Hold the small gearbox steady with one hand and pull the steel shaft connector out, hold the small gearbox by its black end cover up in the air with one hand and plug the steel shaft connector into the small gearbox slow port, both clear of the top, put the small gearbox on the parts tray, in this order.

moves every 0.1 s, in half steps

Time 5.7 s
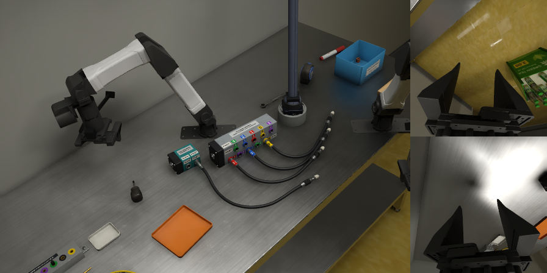C542 R395734521500600500600500495075 L623736457500600502600500495075

L500500500500500500463
R509500498500504500500 L482496506502500503500
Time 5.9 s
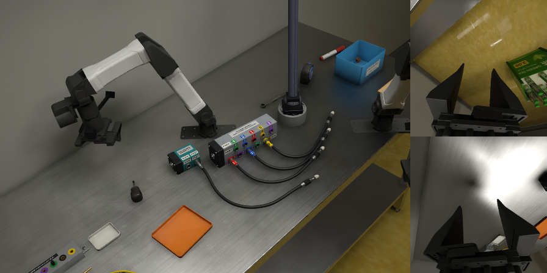C542 R395734521500600500600500494075 L622736457499600503600501494039

R521500494500510500500 L451492516505498509500
R537502491500518500500 L420486525507496515500
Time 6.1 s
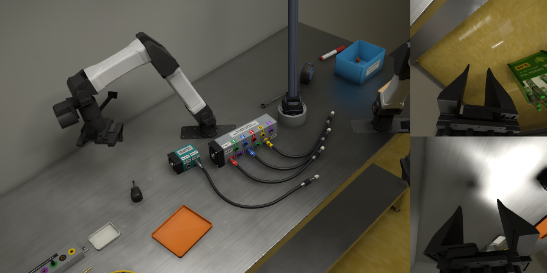C542 R397735521499600500599501490075 L617735459496600504600504495038

R547500488500522500500 L397480531509496518500
R551500488500524500500 L386474534510496520500
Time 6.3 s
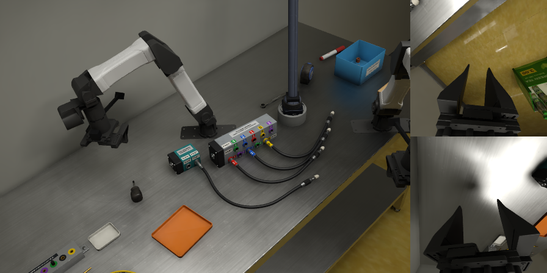C542 R402735520499600500598501482075 L606734462489599508599511497038

R550500486498524501500 L385468535510496520500
R550500486498526501500 L385470535510496520500
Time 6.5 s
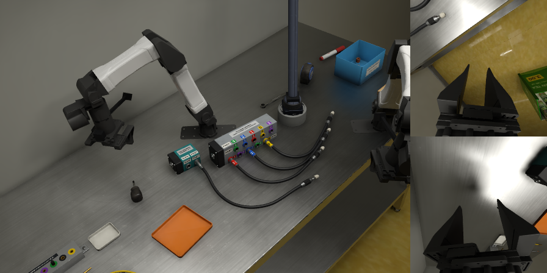C542 R407735519499600500597501474075 L595730465482598511598518499038

R550500486500526500500 L385474535510496520500
R551500488500526500500 L383476536513496520500
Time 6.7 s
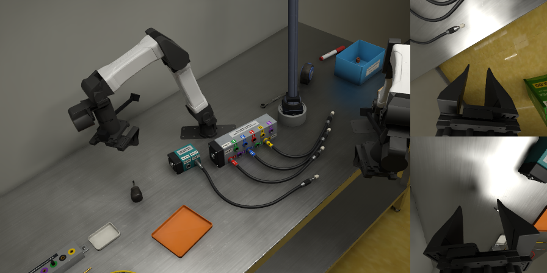C542 R412735517500600500594500465075 L583728468475596513597525501038

R551500488500524500500 L384476533513496520500
R550500486498524501500 L385476532513496520500
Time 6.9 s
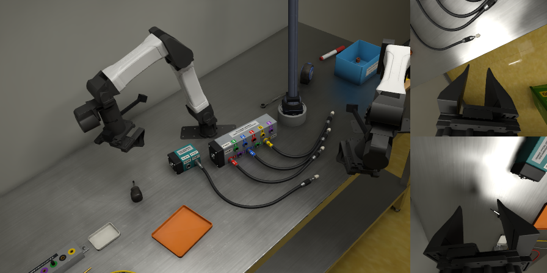C542 R417735516500600500591500458075 L572726471468593517595532503038

R552502485498526501500 L385476535512496521500
R553502486500526500500 L386474536512496521500
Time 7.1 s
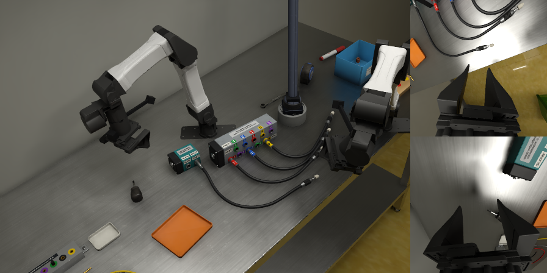C542 R422735515500600500586500450075 L561723474461590520592538506038

R551502488500524500500 L385474535512496519500
R547502486498524501500 L384476533512496519500
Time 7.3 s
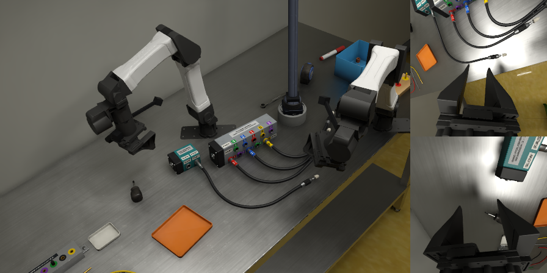C542 R427736514500600500582500443075 L549720477455586523589544509038

R549502484498524501500 L383480536513496520500
R552502485500526500500 L384488538512496521500
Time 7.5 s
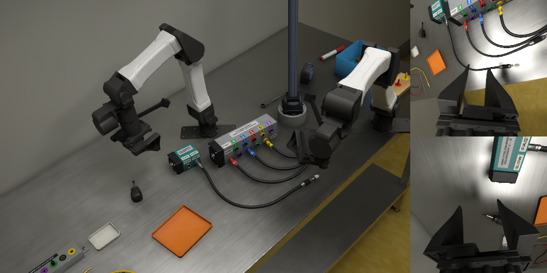C542 R432736512500600500577500436075 L538718481449582525586550512038

R552504485500526500500 L385498535512496521500
R550506486500526500500 L385510535512496521500
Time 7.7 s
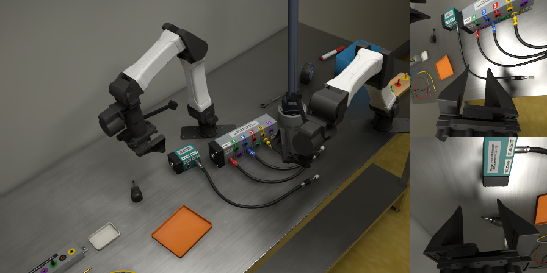C542 R437736511500600500571500429075 L527718484442577527582555515038

R550508489500524500500 L385520535513496520500
R551508488500524500500 L386522536513496520500
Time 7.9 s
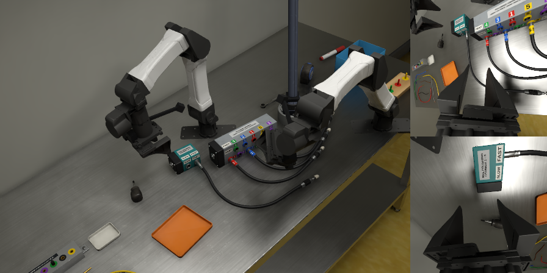C542 R442737510500600500565500424075 L515720487437572529577561519038

R551508488498524501500 L387522538513496520500
R544508488498522501500 L400520535511496517500
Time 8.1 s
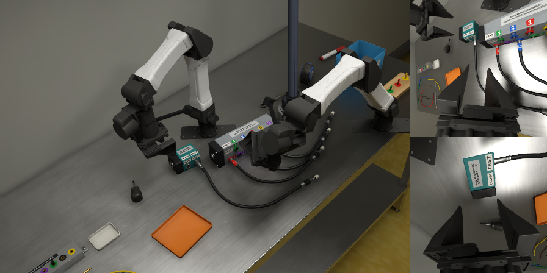C542 R447738508500600500558500419075 L504722490431566530572565523038

R534506491500518500500 L421518529510498513500
R522504493500512500500 L449514520506500508500
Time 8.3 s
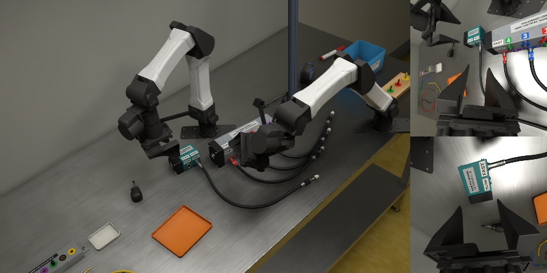C542 R451738508501600500553500415075 L497724492428562532569568525038

hold
hold
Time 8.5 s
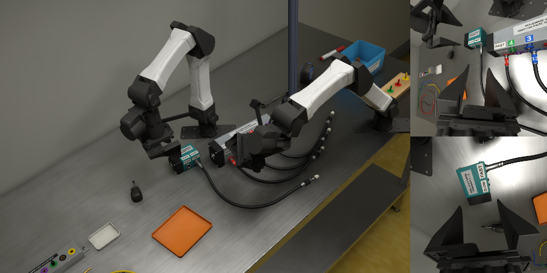C542 R451738507500600500552500415075 L496724493428562532569568525038

L497500502
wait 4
R493522495497494505500
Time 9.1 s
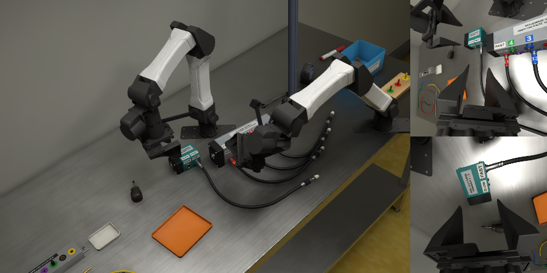C542 R451739507500600500553500415075 L496724493428562532569568525038

R487544493495490507500
R485564494495490507500
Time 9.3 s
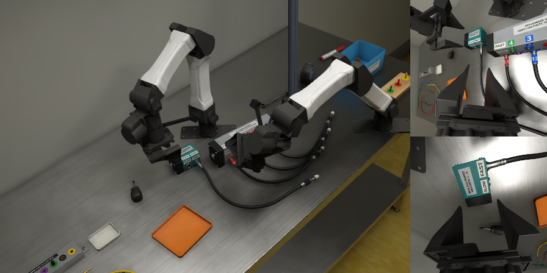C542 R449744507498600498556500417075 L496724493428562532569568525038

R489572493497494505500
R495566497500496503500
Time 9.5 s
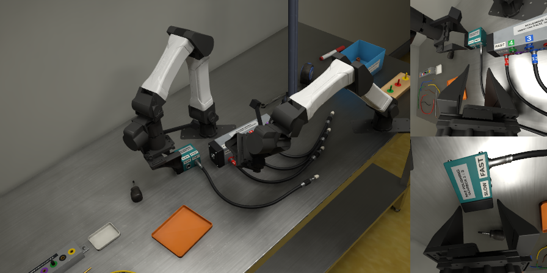C542 R448751506496600497557499418075 L496724493428562532569568525038

R498548501
R501528502
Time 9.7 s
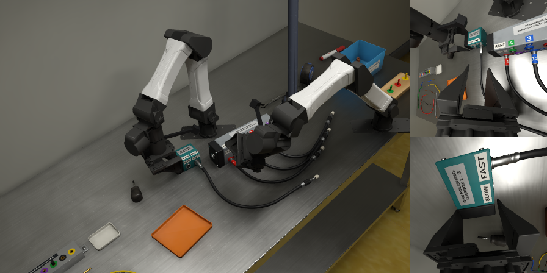C542 R448755506496600497557500418075 L496724493428562532569568525038

R501512502
hold
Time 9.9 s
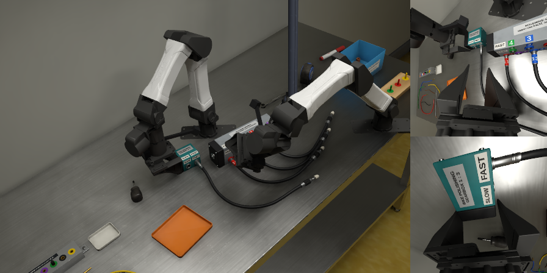C542 R448756506496600497557500418075 L496724493428562532569568525038

hold
R501502502502500499460
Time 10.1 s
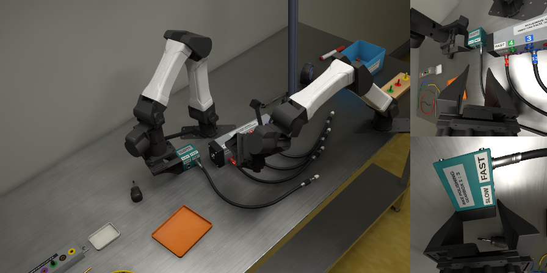C542 R448756506496600497557500418070 L496724493428562532569568525038

R501502502502500499460
R502502499500500500460
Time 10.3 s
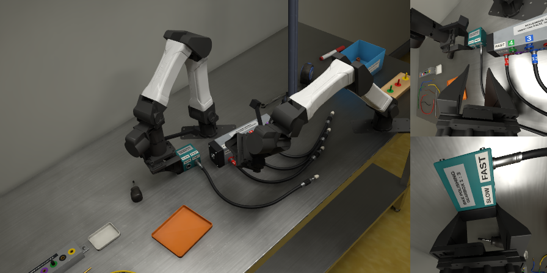C542 R448756506496600497557500418060 L496724493428562532569568525038

R502502499500500500490
R500502500502500499490
R500502500502500499490
R502502499
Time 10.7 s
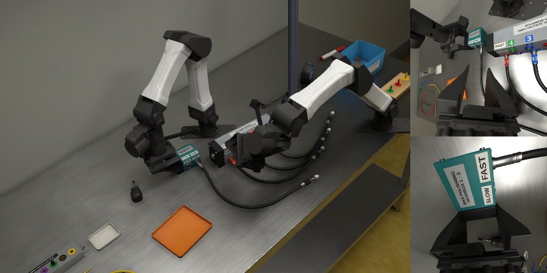C542 R448756506496600497557500418060 L496724493428562532569568525038

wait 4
R512480486492500493500 L483518501494494499500
R522460470482500486500 L470536501489488499500
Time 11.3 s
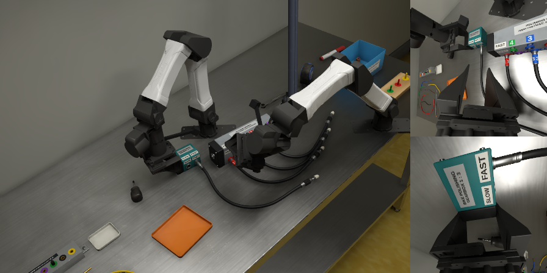C542 R449755506497600497558499418060 L495725493428562530569568525038

R532456450470500481500 L459552499482484496500
R535468444465500479500 L456552499478482495500
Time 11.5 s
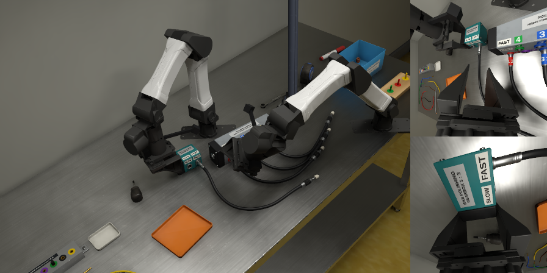C542 R450752501502599488557490419060 L491731493427565523569568525038

R529488462475500484500 L450550498476480496500
R520502484490498490500 L452552500478480497500
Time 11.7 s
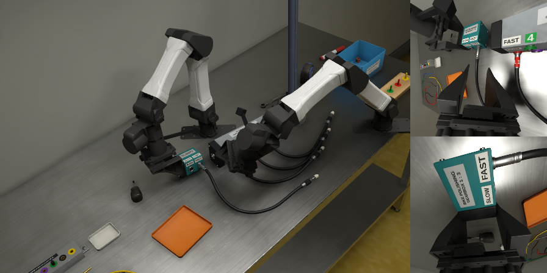C542 R452752497505598480557480420060 L487735493427567512568569524038

R514510502 L460552501482482496500
R514512504499500493500 L471546502486486496500
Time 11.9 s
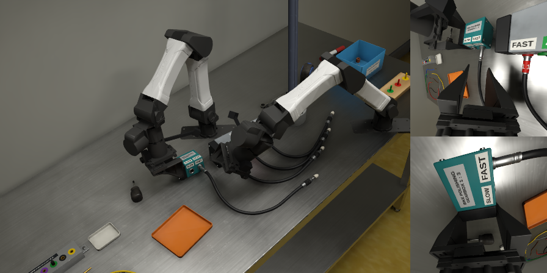C542 R451754497505598480557481420060 L482739492427568503567571523038

R515508503 L484530502
R517508505501500492500
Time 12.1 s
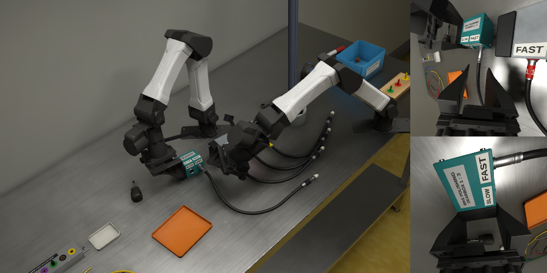C542 R451754497504598479557480420060 L480741492428569499567571523038

hold
L498506501
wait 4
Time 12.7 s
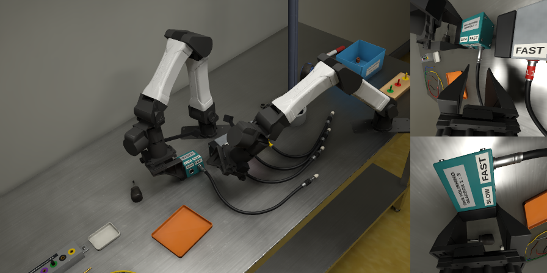C542 R451754497504598479558480421060 L480742493428569499567571523038

L490516500502500499491
L482524499
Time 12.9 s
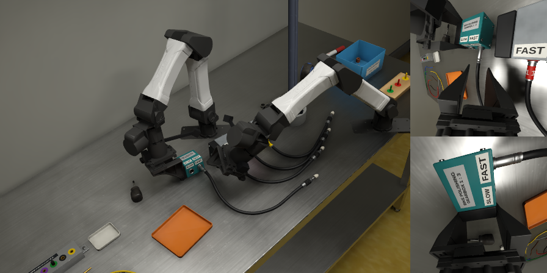C542 R451754497504598479558480421060 L480742493428569499567570523030

L473532498501498502500
L470534501501498502500
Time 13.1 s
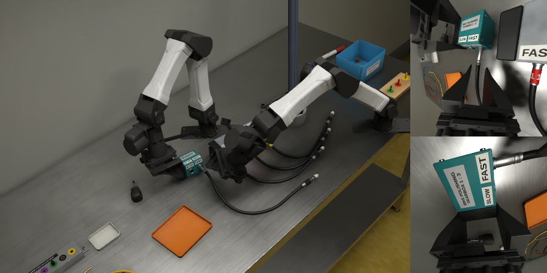C542 R451754497504598479558480421060 L478745492428569499567570524029

L468534502
L468532502503500500500
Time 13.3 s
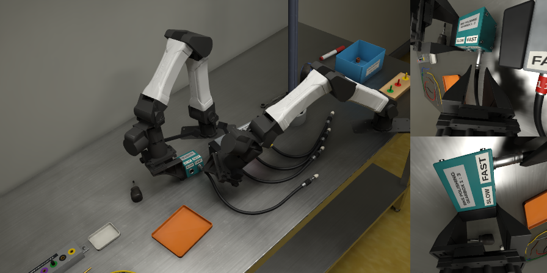C542 R451754497504598479558480421060 L475748492428569499567570524029

L474528500
L482522499
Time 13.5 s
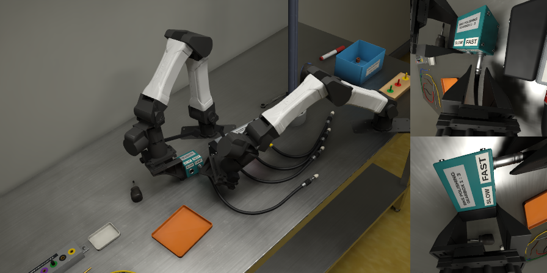C542 R451754497504598479558480421060 L472751492427569499566571525029

L491514502500500497500
hold
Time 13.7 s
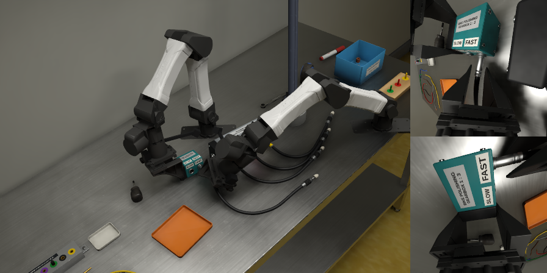C542 R451754497504598479558480421060 L471752492427569499566570525029

L498506501
hold
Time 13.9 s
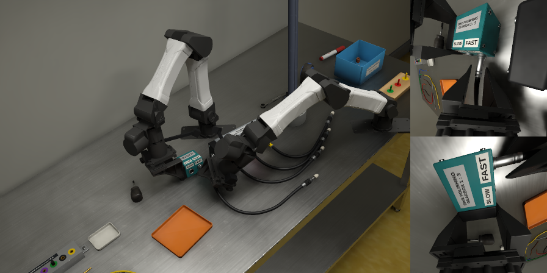C542 R451754497504598479558480421060 L471752492428569499567570525029

hold
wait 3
L498508504500500500490
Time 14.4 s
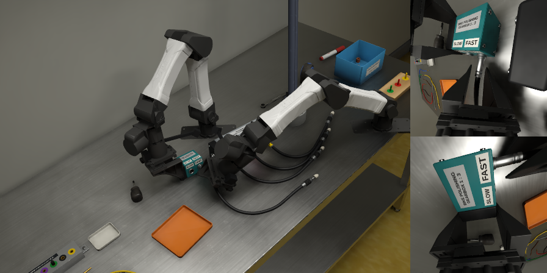C542 R451754497504598479558480421060 L471752492428569499567570525029

L499510506500498500471
hold
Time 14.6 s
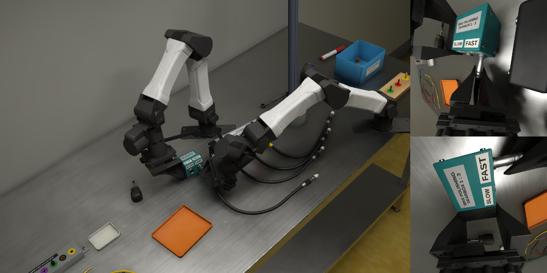C542 R451754497504598479558480421060 L470752492427568499566571525010

L501510504502500499500
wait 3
R503516513506496498500 L507500464494490499500
R493524523511494504500 L516494424489480499500
R489530531515490506500 L522492396483472498500
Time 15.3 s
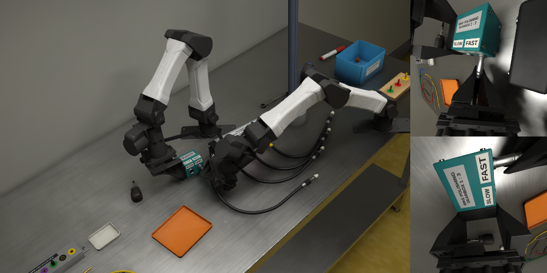C542 R451755497504598480558481420060 L471752490427568497565571526010

R488532540519486508500 L532490363479462499500
R486536550523484510500 L542482327475454497500
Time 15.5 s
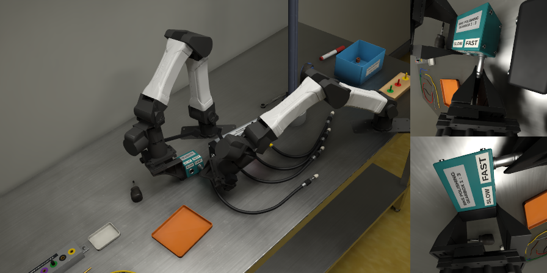C542 R451755497503598480558481420060 L471752490427568496565571527010

R483540559528482513500 L552474291469444496500
R481544569534478514500 L564466258463434496500
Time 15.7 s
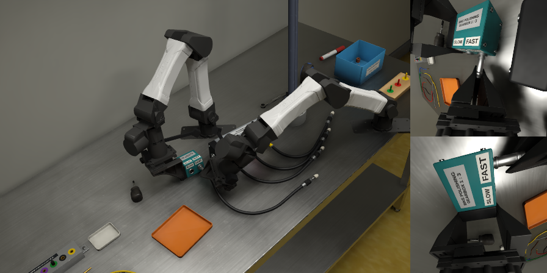C542 R451755497503598480558482421060 L472752488428569495566570527010

R477546577537476514500 L574460235460430498500
R477546574 L568452253463434499500
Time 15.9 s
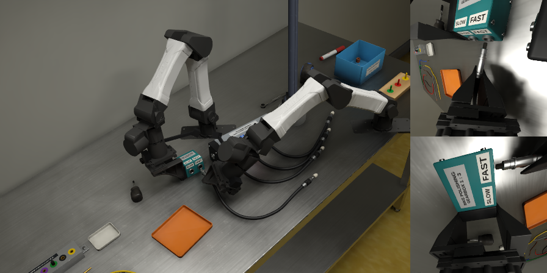C542 R450755498503598480560482422060 L476752475431570482564571530010

R481544569533482512500 L549444316471452502500
R485540558529490510500 L512450450489488506500
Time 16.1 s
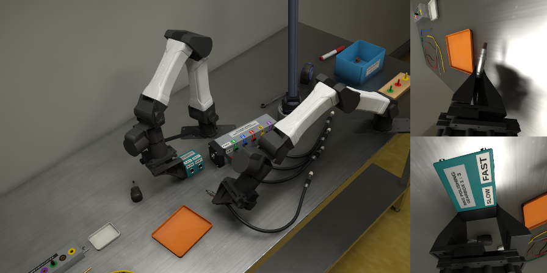C542 R451755497504598480561482423060 L482748459434569469560573534010

R489536547525494509500 L477468549502516506500
R491532537518498506500 L470480588511528504500
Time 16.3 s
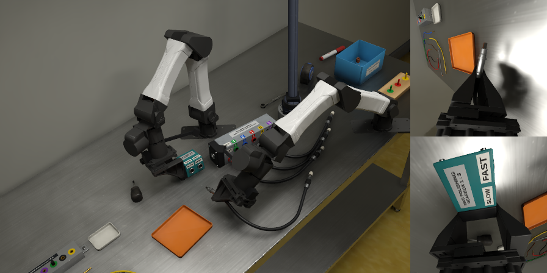C542 R451755497504598479561481423060 L480747465432569475561572532010

R495528527512500503500 L474482597514534504500
R500522516508504501500 L484482586515532506500
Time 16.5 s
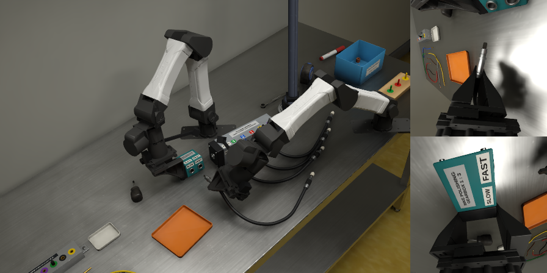C542 R451755497504598479561481423060 L478747475429570487564571529010

R504518505506506498500 L491482573515528506500
R504518505504506499500 L496484544508518504500
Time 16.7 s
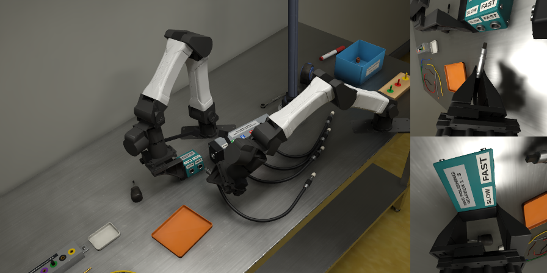C542 R451755497504598479560481422060 L477746481428569497566570527010

hold
R501518507504504499500
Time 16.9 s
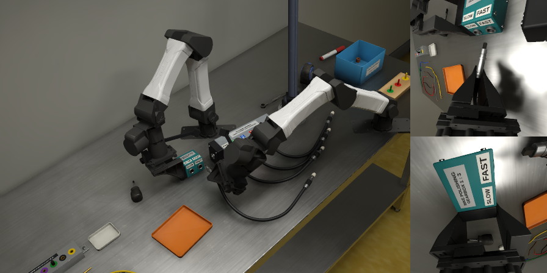C542 R451755497504598479559481422060 L477746482428570498567569527010

L494482502
R502518506
hold
R502514506 L494484499498502507500
R502502503 L492478493496500514500
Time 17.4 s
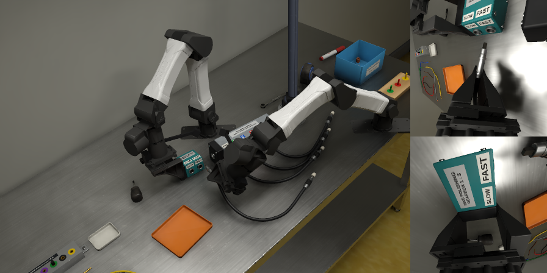C542 R451754497504598479559481422060 L478746482428570498567570527010

R506488501504502499500 L490470490493500523500
R506470498504502499500 L490462480489498531500
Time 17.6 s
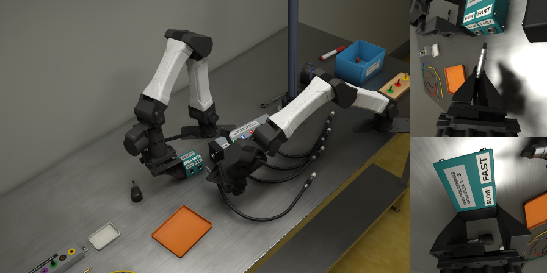C542 R451754497503598480559482421060 L477746481425566497563573526010

R509450488503500500500 L488458471487496538500
R512438480503500500500 L486458473485494542500
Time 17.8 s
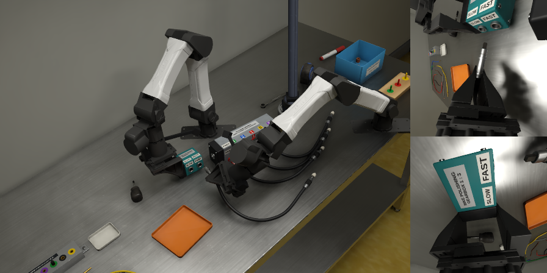C542 R451751497502599483559485421060 L476745479419558493555580524010

R518434478503500500500 L484460477486496544500
R524436479510502503500 L483462485487496541500
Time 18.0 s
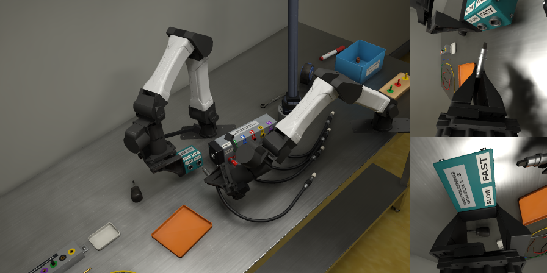C542 R452746495500599485559488421060 L475743476412547489544587522010

R527442479515502503500 L482464486487496541500
R526452482515500503500 L484470487489496534500
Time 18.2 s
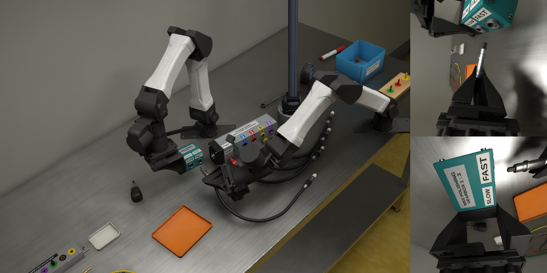C542 R454741492496600491559495420060 L473740475406532485529594518010

R521462488511500501500 L487480493491500527500
R518474496 L494488492495500517500
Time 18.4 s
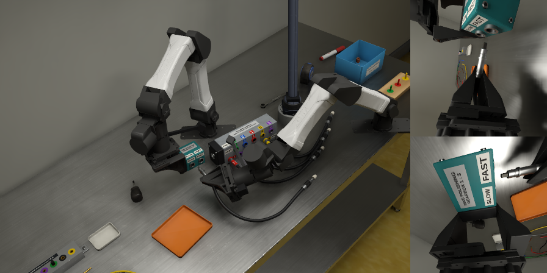C542 R455739491494600494559498419060 L472739474405526484524596517010

hold
R512486506502500496500 L500494500
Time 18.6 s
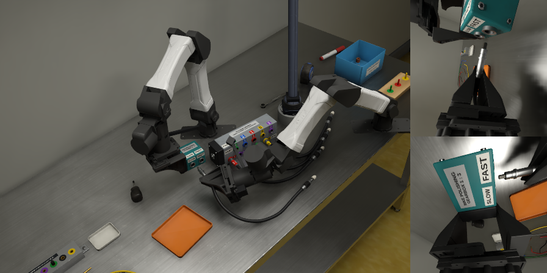C542 R455739490494600495559499419060 L472739474404524484522596516010

hold
hold
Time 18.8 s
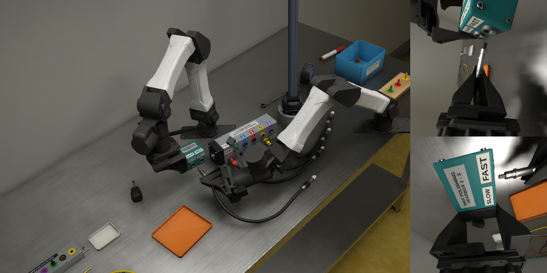C542 R455739491494600495559500419060 L472739474404524484522596516010

hold
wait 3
R517498509497498492500
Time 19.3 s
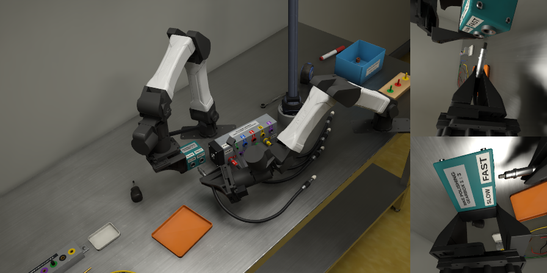C542 R455739491494600495559500419060 L472740474404525484522596516010

R526508513494496489500
R529506510494496489500
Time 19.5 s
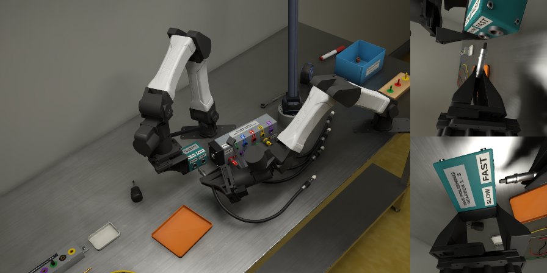C542 R457741491496600493560497420060 L472740474404525484522596516010

R524494504
R516486498
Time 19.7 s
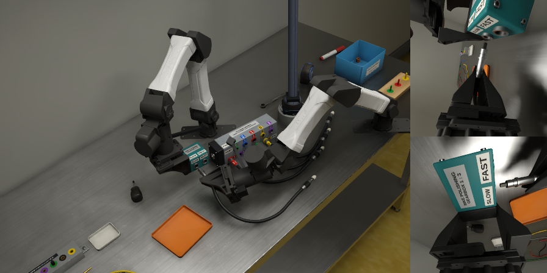C542 R457742491497600493560496420060 L472740474404525484522596516010

R518484496
R516484498
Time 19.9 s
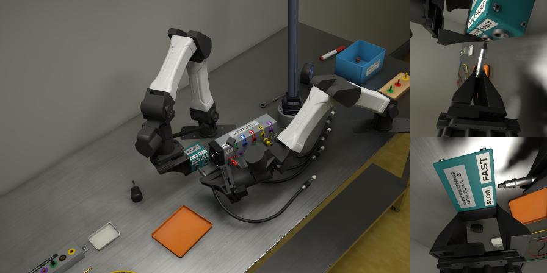C542 R458742491497600493560496420060 L472740474404525484522596516010

hold
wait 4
R512486493
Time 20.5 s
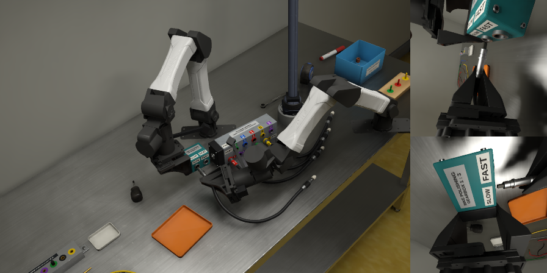C542 R458742491497600493560496420060 L472740474404525484522596516010

R517486486
R521486481
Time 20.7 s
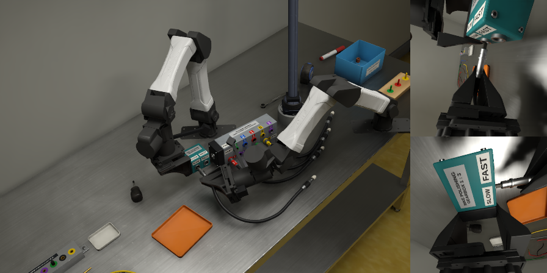C542 R459742489497600492560496420060 L472740474404525484522596516010

R522486483498500494500
R520484487 L497490502
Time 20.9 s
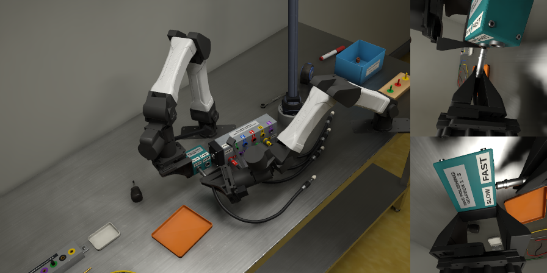C542 R460742487497600492560496420060 L472740474404525484522596516010

R517484489 L496490508498504504500
R515484490495500494500
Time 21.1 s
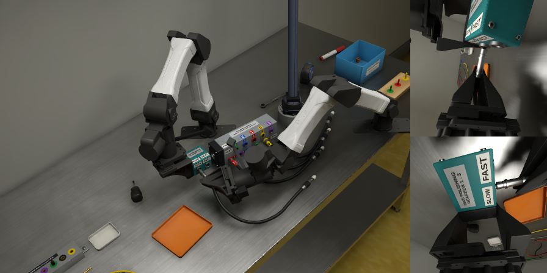C542 R460742487496600493560497420060 L472740474404525484522596516010

L496490508
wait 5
R523482471484502490500 L489488541496514511500
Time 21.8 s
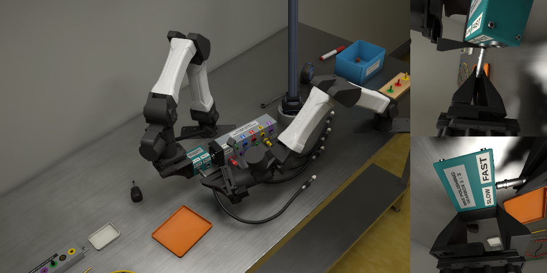C542 R460742487496600493561497420060 L472740474404525484522596516010

R529478449475504484500 L483488572495524517500
R534472430467506480500 L480486600495534519500
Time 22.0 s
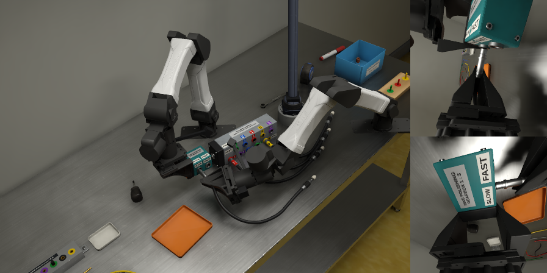C542 R460742486497600492561496421060 L472740475404521484519597514010

R539466411457508478500 L474486632495544519500
R544456391447508475500 L472488662497552515500
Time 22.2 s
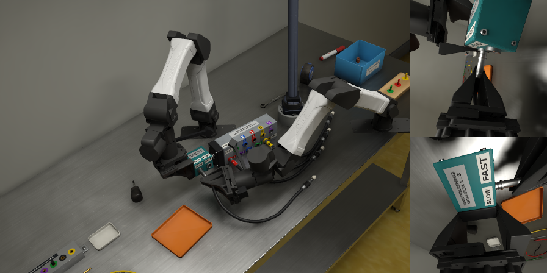C542 R461742485498600491560494420060 L472739476402516485514598511010

R551444368439508471500 L471490696500564513500
R560432343428508467500 L470492730502574509500
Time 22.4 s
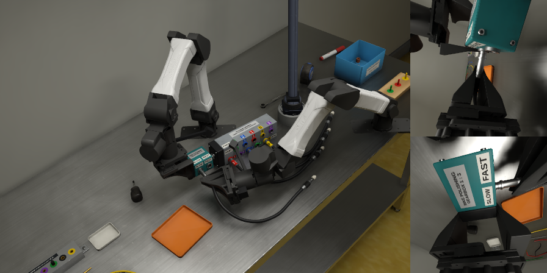C542 R461742485499600491560493420060 L472739476402513486512599509010

R568420319419508462500 L471492763502584509500
R578404296407506456500 L472492794505596509500
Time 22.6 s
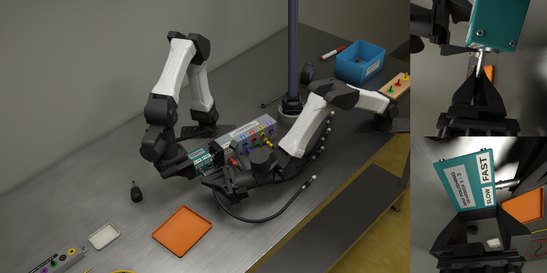C542 R462742485499600491559493420060 L471738477402512486511599507010

R586392279399506452500 L475492823505604509500
R586388279396506452500 L477494826503606510500
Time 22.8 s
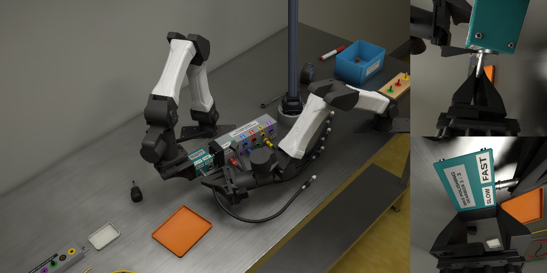C542 R463742484500600490559492420060 L471738478401510487509599506010

R581390286400506454500 L479496815501602512500
R569404310409506459500 L477498781503592510500
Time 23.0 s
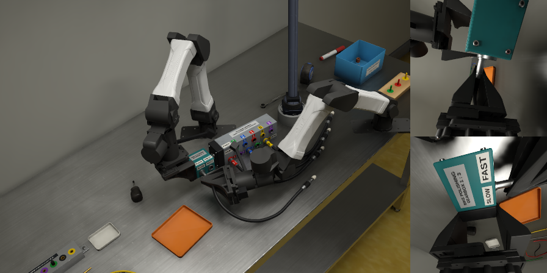C542 R463742483500599490559492420060 L471738478401507487507600504010

R562418334422506465500 L476496743504578505500
R552432357434506471500 L476496705504566502500
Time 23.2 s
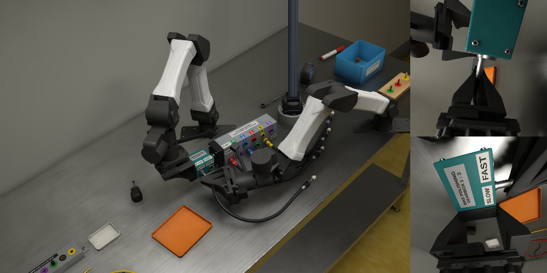C542 R463742483499600490560493420060 L471738477401506486505600503010

R544446381445506475500 L476498667506554501500
R535458409457506481500 L481498627504542499500
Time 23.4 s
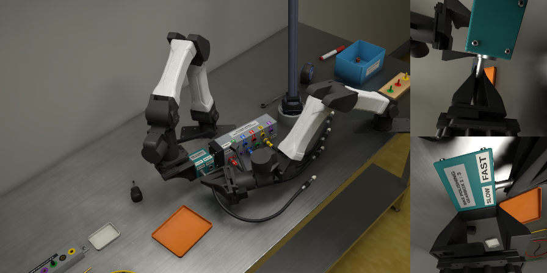C542 R462742484498600491560494420060 L471738477401506485505600504010

R528468435468504485500 L485496588504528499500
R519476462480502490500 L490498549504516499500
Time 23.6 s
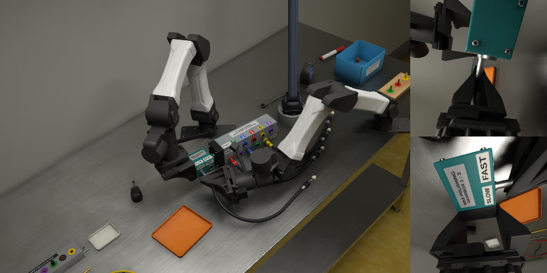C542 R462742484498600492560495420060 L472738476401506485506600505010

R511482489493500495500 L499498508504504499500
R502486516504498499500 L508494468503492498500
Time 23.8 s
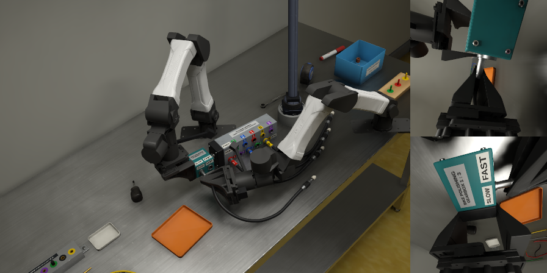C542 R462742485497600493560496420060 L472739475402507484506600505010

R499488534514496502500 L516492439502482499500
R506486518504496499500 L509492463502490499500
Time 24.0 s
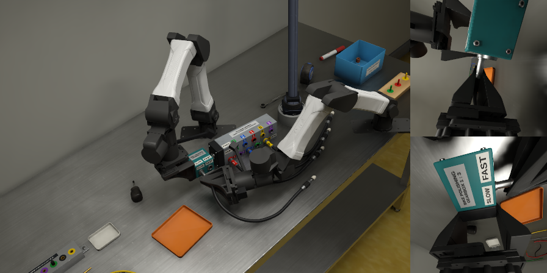C542 R461742485497600494560497420060 L472739474402508483507600506010

R514484499496498495500 L501490492500498500500
R515484496 L499490496500500500500
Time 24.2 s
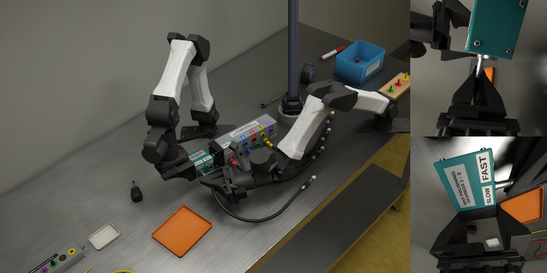C542 R462742485497600493560496420060 L472739475402509484508599506010

L501490492
L501488494
hold
L500500500500500500500
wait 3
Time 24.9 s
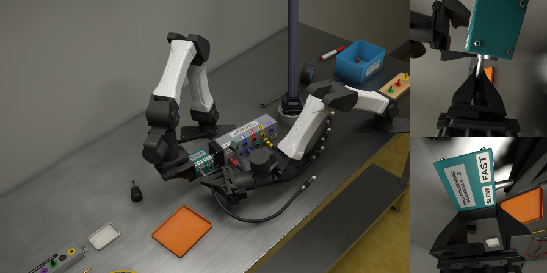C542 R462742485497600493560497420060 L472739475402509484508599507010

L502498499500500500528
hold
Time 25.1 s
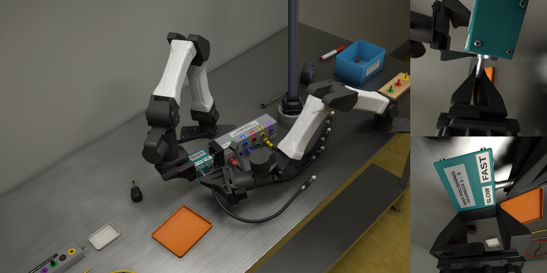C542 R462742485496600493560497420060 L472739474402509484508599507024

hold
hold
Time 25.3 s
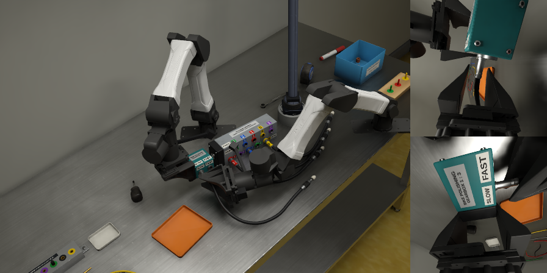C542 R462742485496600493560497420060 L472739475402509484508599507038

L502498499
L524486501498500501500
L553472509
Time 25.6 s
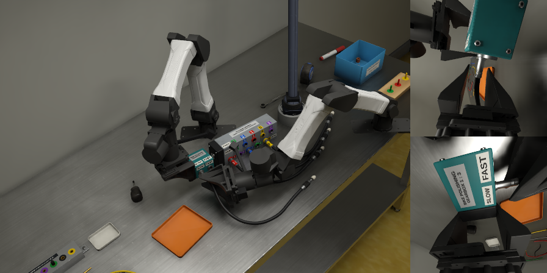C542 R462742485496600493560497420060 L473739475402509484508599507038

L583458508499500496500
L596448506500502490500
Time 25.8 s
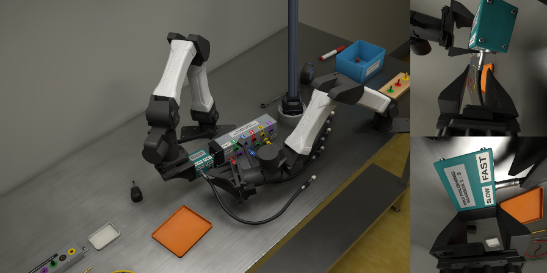C542 R462742485496600493560497420060 L481736476402511484510599507038

L574458503500502490500
hold
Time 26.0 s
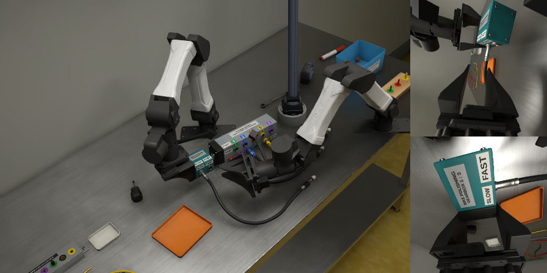C542 R462742485496600493560497420060 L489731476402514484513599506038

L510502503
hold
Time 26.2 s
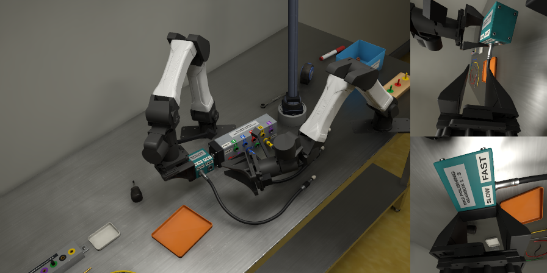C542 R462742485496600493560497420060 L490730476402514484513599506038

R512484499 L504504505502500496500
R504482492496490495500 L534488504500502487500
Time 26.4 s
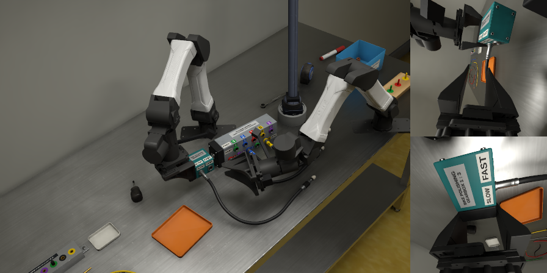C542 R462742485496600493560497420060 L490731476402515484514599507038

R495478481498480497500 L578470502500504474500
R491478469500470497500 L605452507501506469500
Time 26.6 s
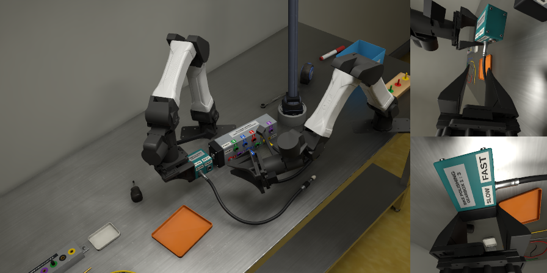C542 R460742483496600493565497424060 L497729476404524486523597507038

R489478463500464497500 L608446504500506467500
R490478462500460497500 L591460505500504472500
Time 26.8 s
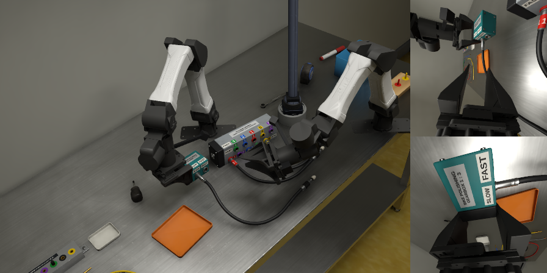C542 R458742479496600493573499432060 L507723476407533487533594506038

R491476463500460497500 L571476505501504476500
R496476465500460497500 L544488504502502486500
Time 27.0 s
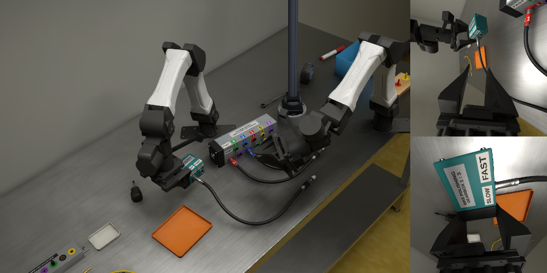C542 R456741475496600493582500442060 L515721477410541488541591506038

R498478468502460496500 L521492501
R501478469502460496500 L507492499499500498500
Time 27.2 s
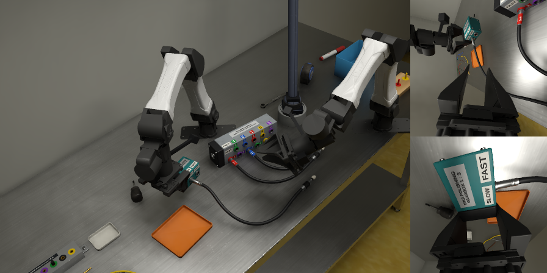C542 R454741471496600493589500454060 L517721477411544489543590507038

R501476469503458498500
R502476470502458499500
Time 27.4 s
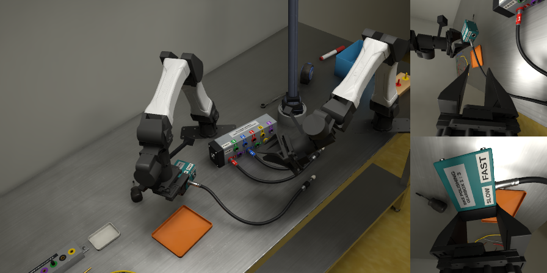C542 R453741466496600493594501466060 L517721478411545489544589507038

R506476472503458498500
R509476475503458498500
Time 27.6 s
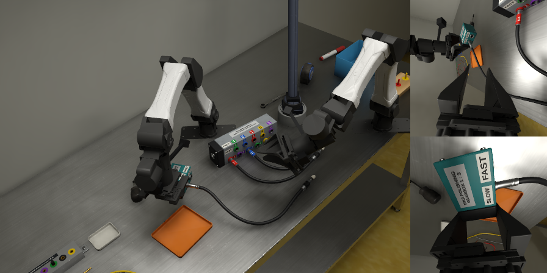C542 R453740462496600492598502480060 L517721478411545489544589507038

R510476477504458499500
R510476480503460500500
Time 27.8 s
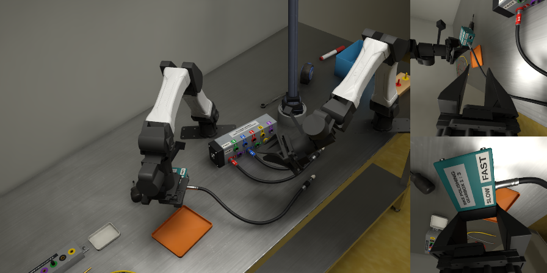C542 R453740459497600492600503493060 L517721478411545489544589507038

R510476480503460500500
R512476480504458499500
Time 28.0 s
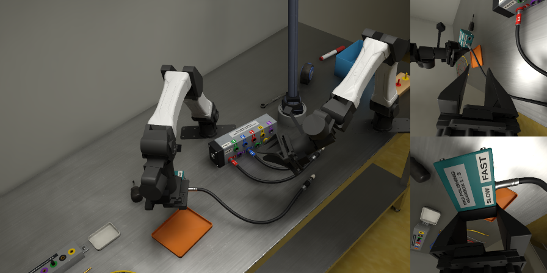C542 R453740455497600492600504506060 L517721477411545489544589507038

R514478482504458499500
R514480482504458502500
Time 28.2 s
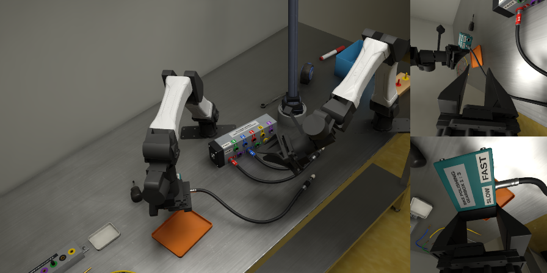C542 R454740452498600492598503520060 L517721478411545489544589507038

R514478482502458503500
R516478482502460503500
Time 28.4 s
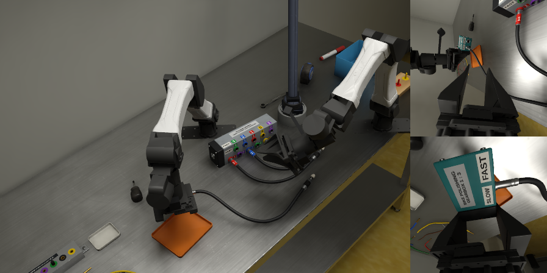C542 R455741448498600492594504533060 L517721477411545489544589507038

R518478484504460505500
R517480486504458505500
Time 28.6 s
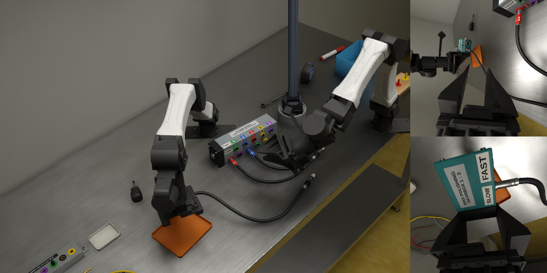C542 R457741444499600492587505549060 L517721477411545489544589507038

R517480486504458505500
R517480486504458505500
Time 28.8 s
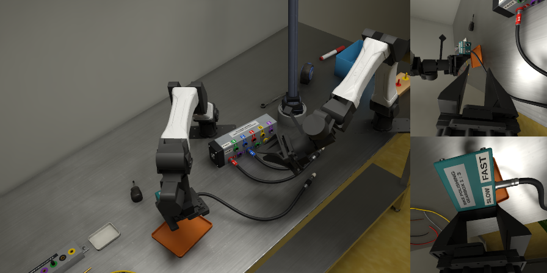C542 R459742442499600492582505557060 L517721477411545489544589507038

R518480484502458506500
R518480484502458506500
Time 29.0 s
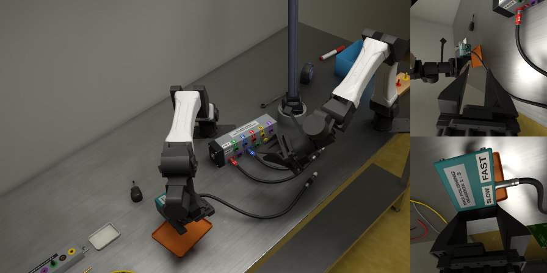C542 R461743439500600492573506568060 L517721477411545489544589507038

R519482485502460506500
R517482489501466507500
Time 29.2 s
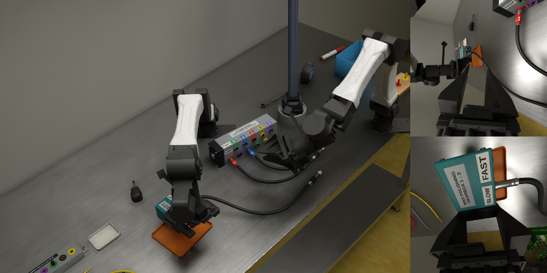C542 R463744437501600492563506578060 L517721477411545489544589507038

R512480496501474507500
R506474501501484507500
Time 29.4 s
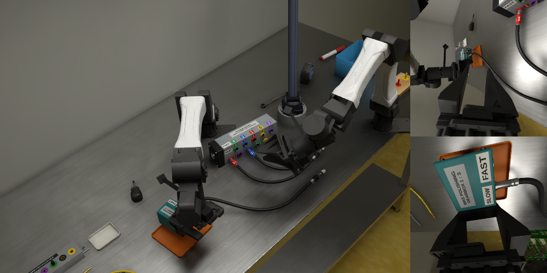C542 R465745435501600492555506583060 L517721477411545489544589507038

hold
hold
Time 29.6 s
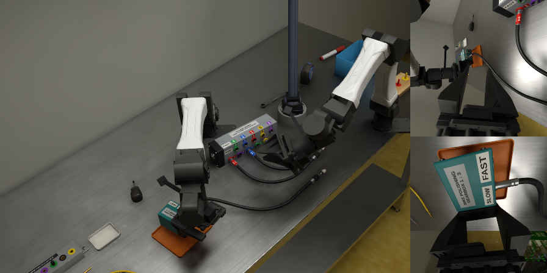C542 R466745435501600493553506584060 L517721477411545489544589507038

hold
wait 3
R493484511501498507500
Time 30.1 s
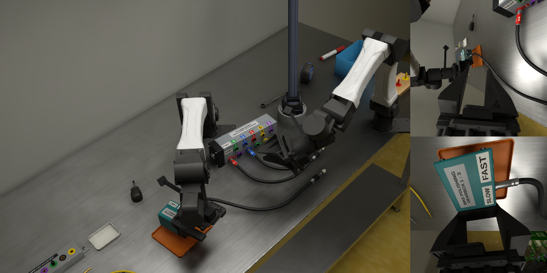C542 R466745435501600493553506584060 L517721477411545489544589507038

R496498511
R499508511
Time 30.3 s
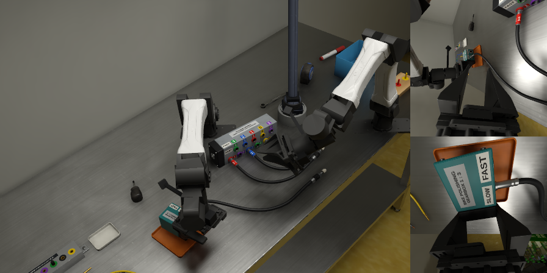C542 R466750435501600494553505585060 L517721477411545489544589507038

R499504508499500508500
R498496507498500507500
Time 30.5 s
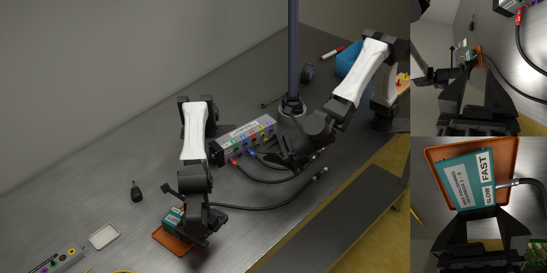C542 R467754435501600495553504585060 L517721477411545489544589507038

R497490505497500505500
R497492505498500504500
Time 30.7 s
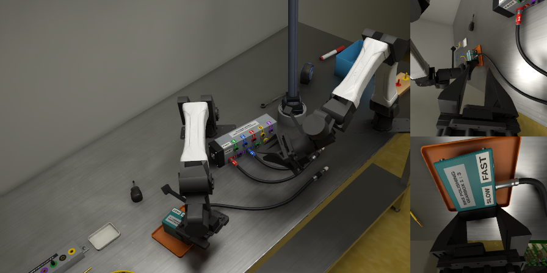C542 R467755435500600494553505585060 L517721477411545489544589507038

R496500508501500502500
R496502508
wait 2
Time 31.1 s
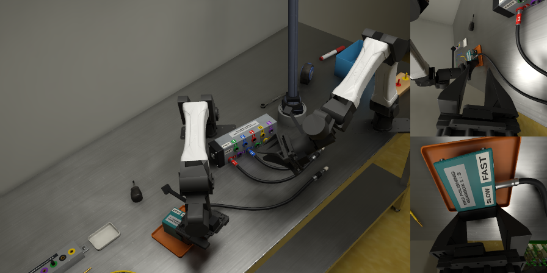C542 R467755435500600494553505585060 L517721477411545489544589507038

R498502504500500500515
R501502502
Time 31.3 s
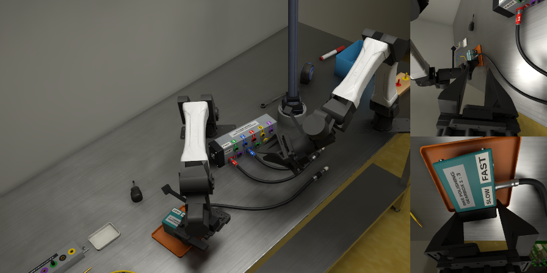C542 R467755435501600494553504585075 L517721477411545489544589507038

hold
R497494500
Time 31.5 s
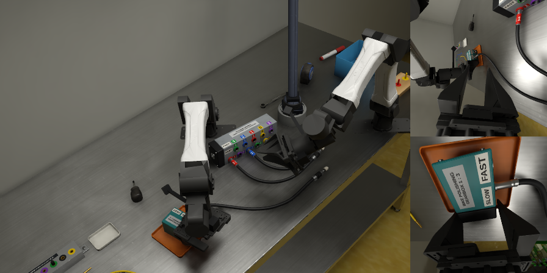C542 R467755436501600495553504585075 L517721477411545489544589507038

R499472498
R503446498
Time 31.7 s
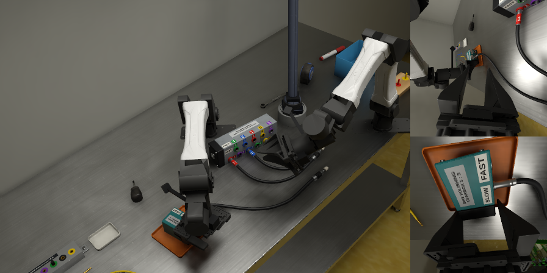C542 R467752436501600495553504585075 L517721477411545489544589507038

R500424503
R500418516
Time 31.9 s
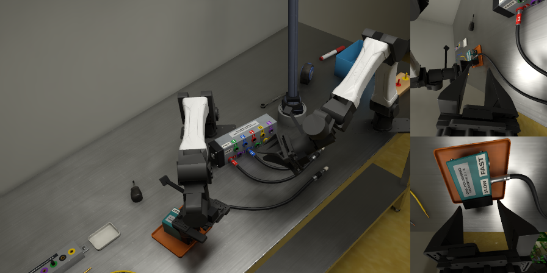C542 R467744436501600493553505585075 L517721477411545489544589507038

R503426539
R506434556
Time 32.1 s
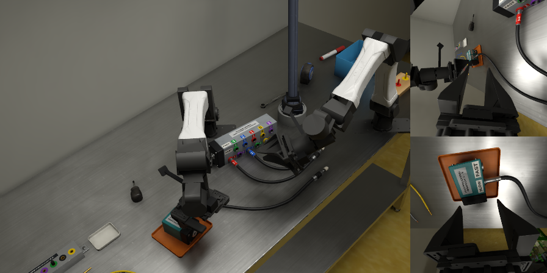C542 R468737442501600495553504585075 L517721477411545489544589507038

R506444556
R505456542
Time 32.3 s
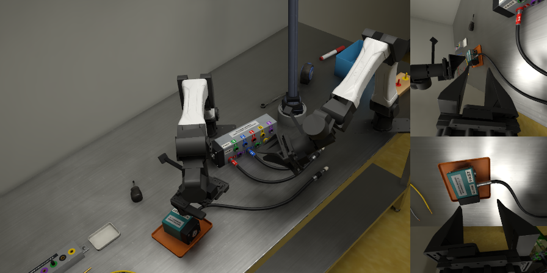C542 R468733445501600495553504585075 L517721477411545489544589507038

R503478523
hold
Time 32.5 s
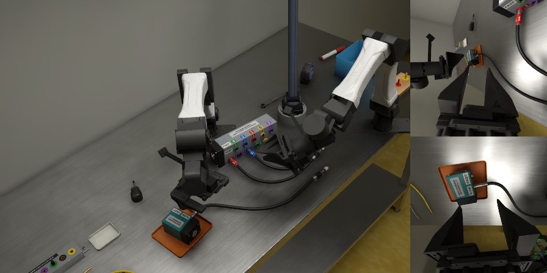C542 R468731447501600495553504585075 L517721477411545489544589507038

R501500502
hold
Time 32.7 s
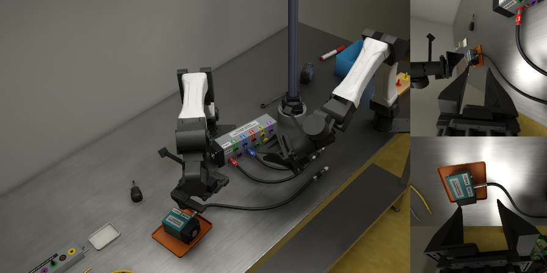C542 R468732448501600495553504585075 L517721477411545489544589507038

hold
hold
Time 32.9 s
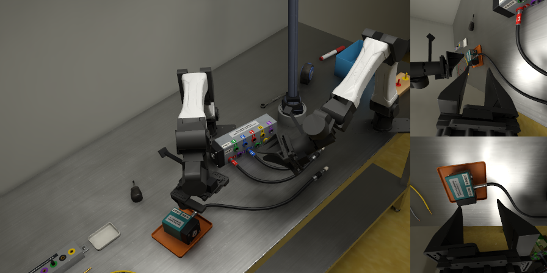C542 R468732448501600495553504585075 L517721477411545489544589507038

hold
hold
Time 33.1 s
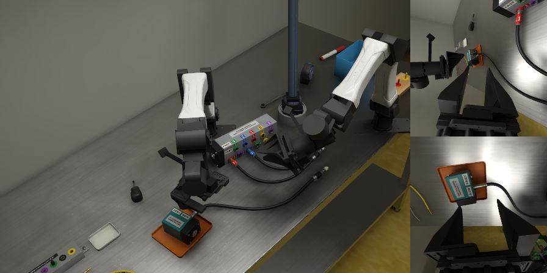C542 R468732448501600495553504585075 L517721477411545489544589507038

hold
hold
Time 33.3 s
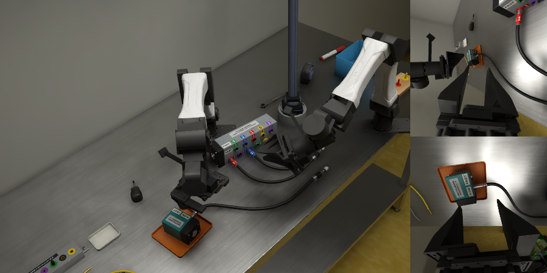C542 R468732448501600495553504585075 L517721477411545489544589507038

done
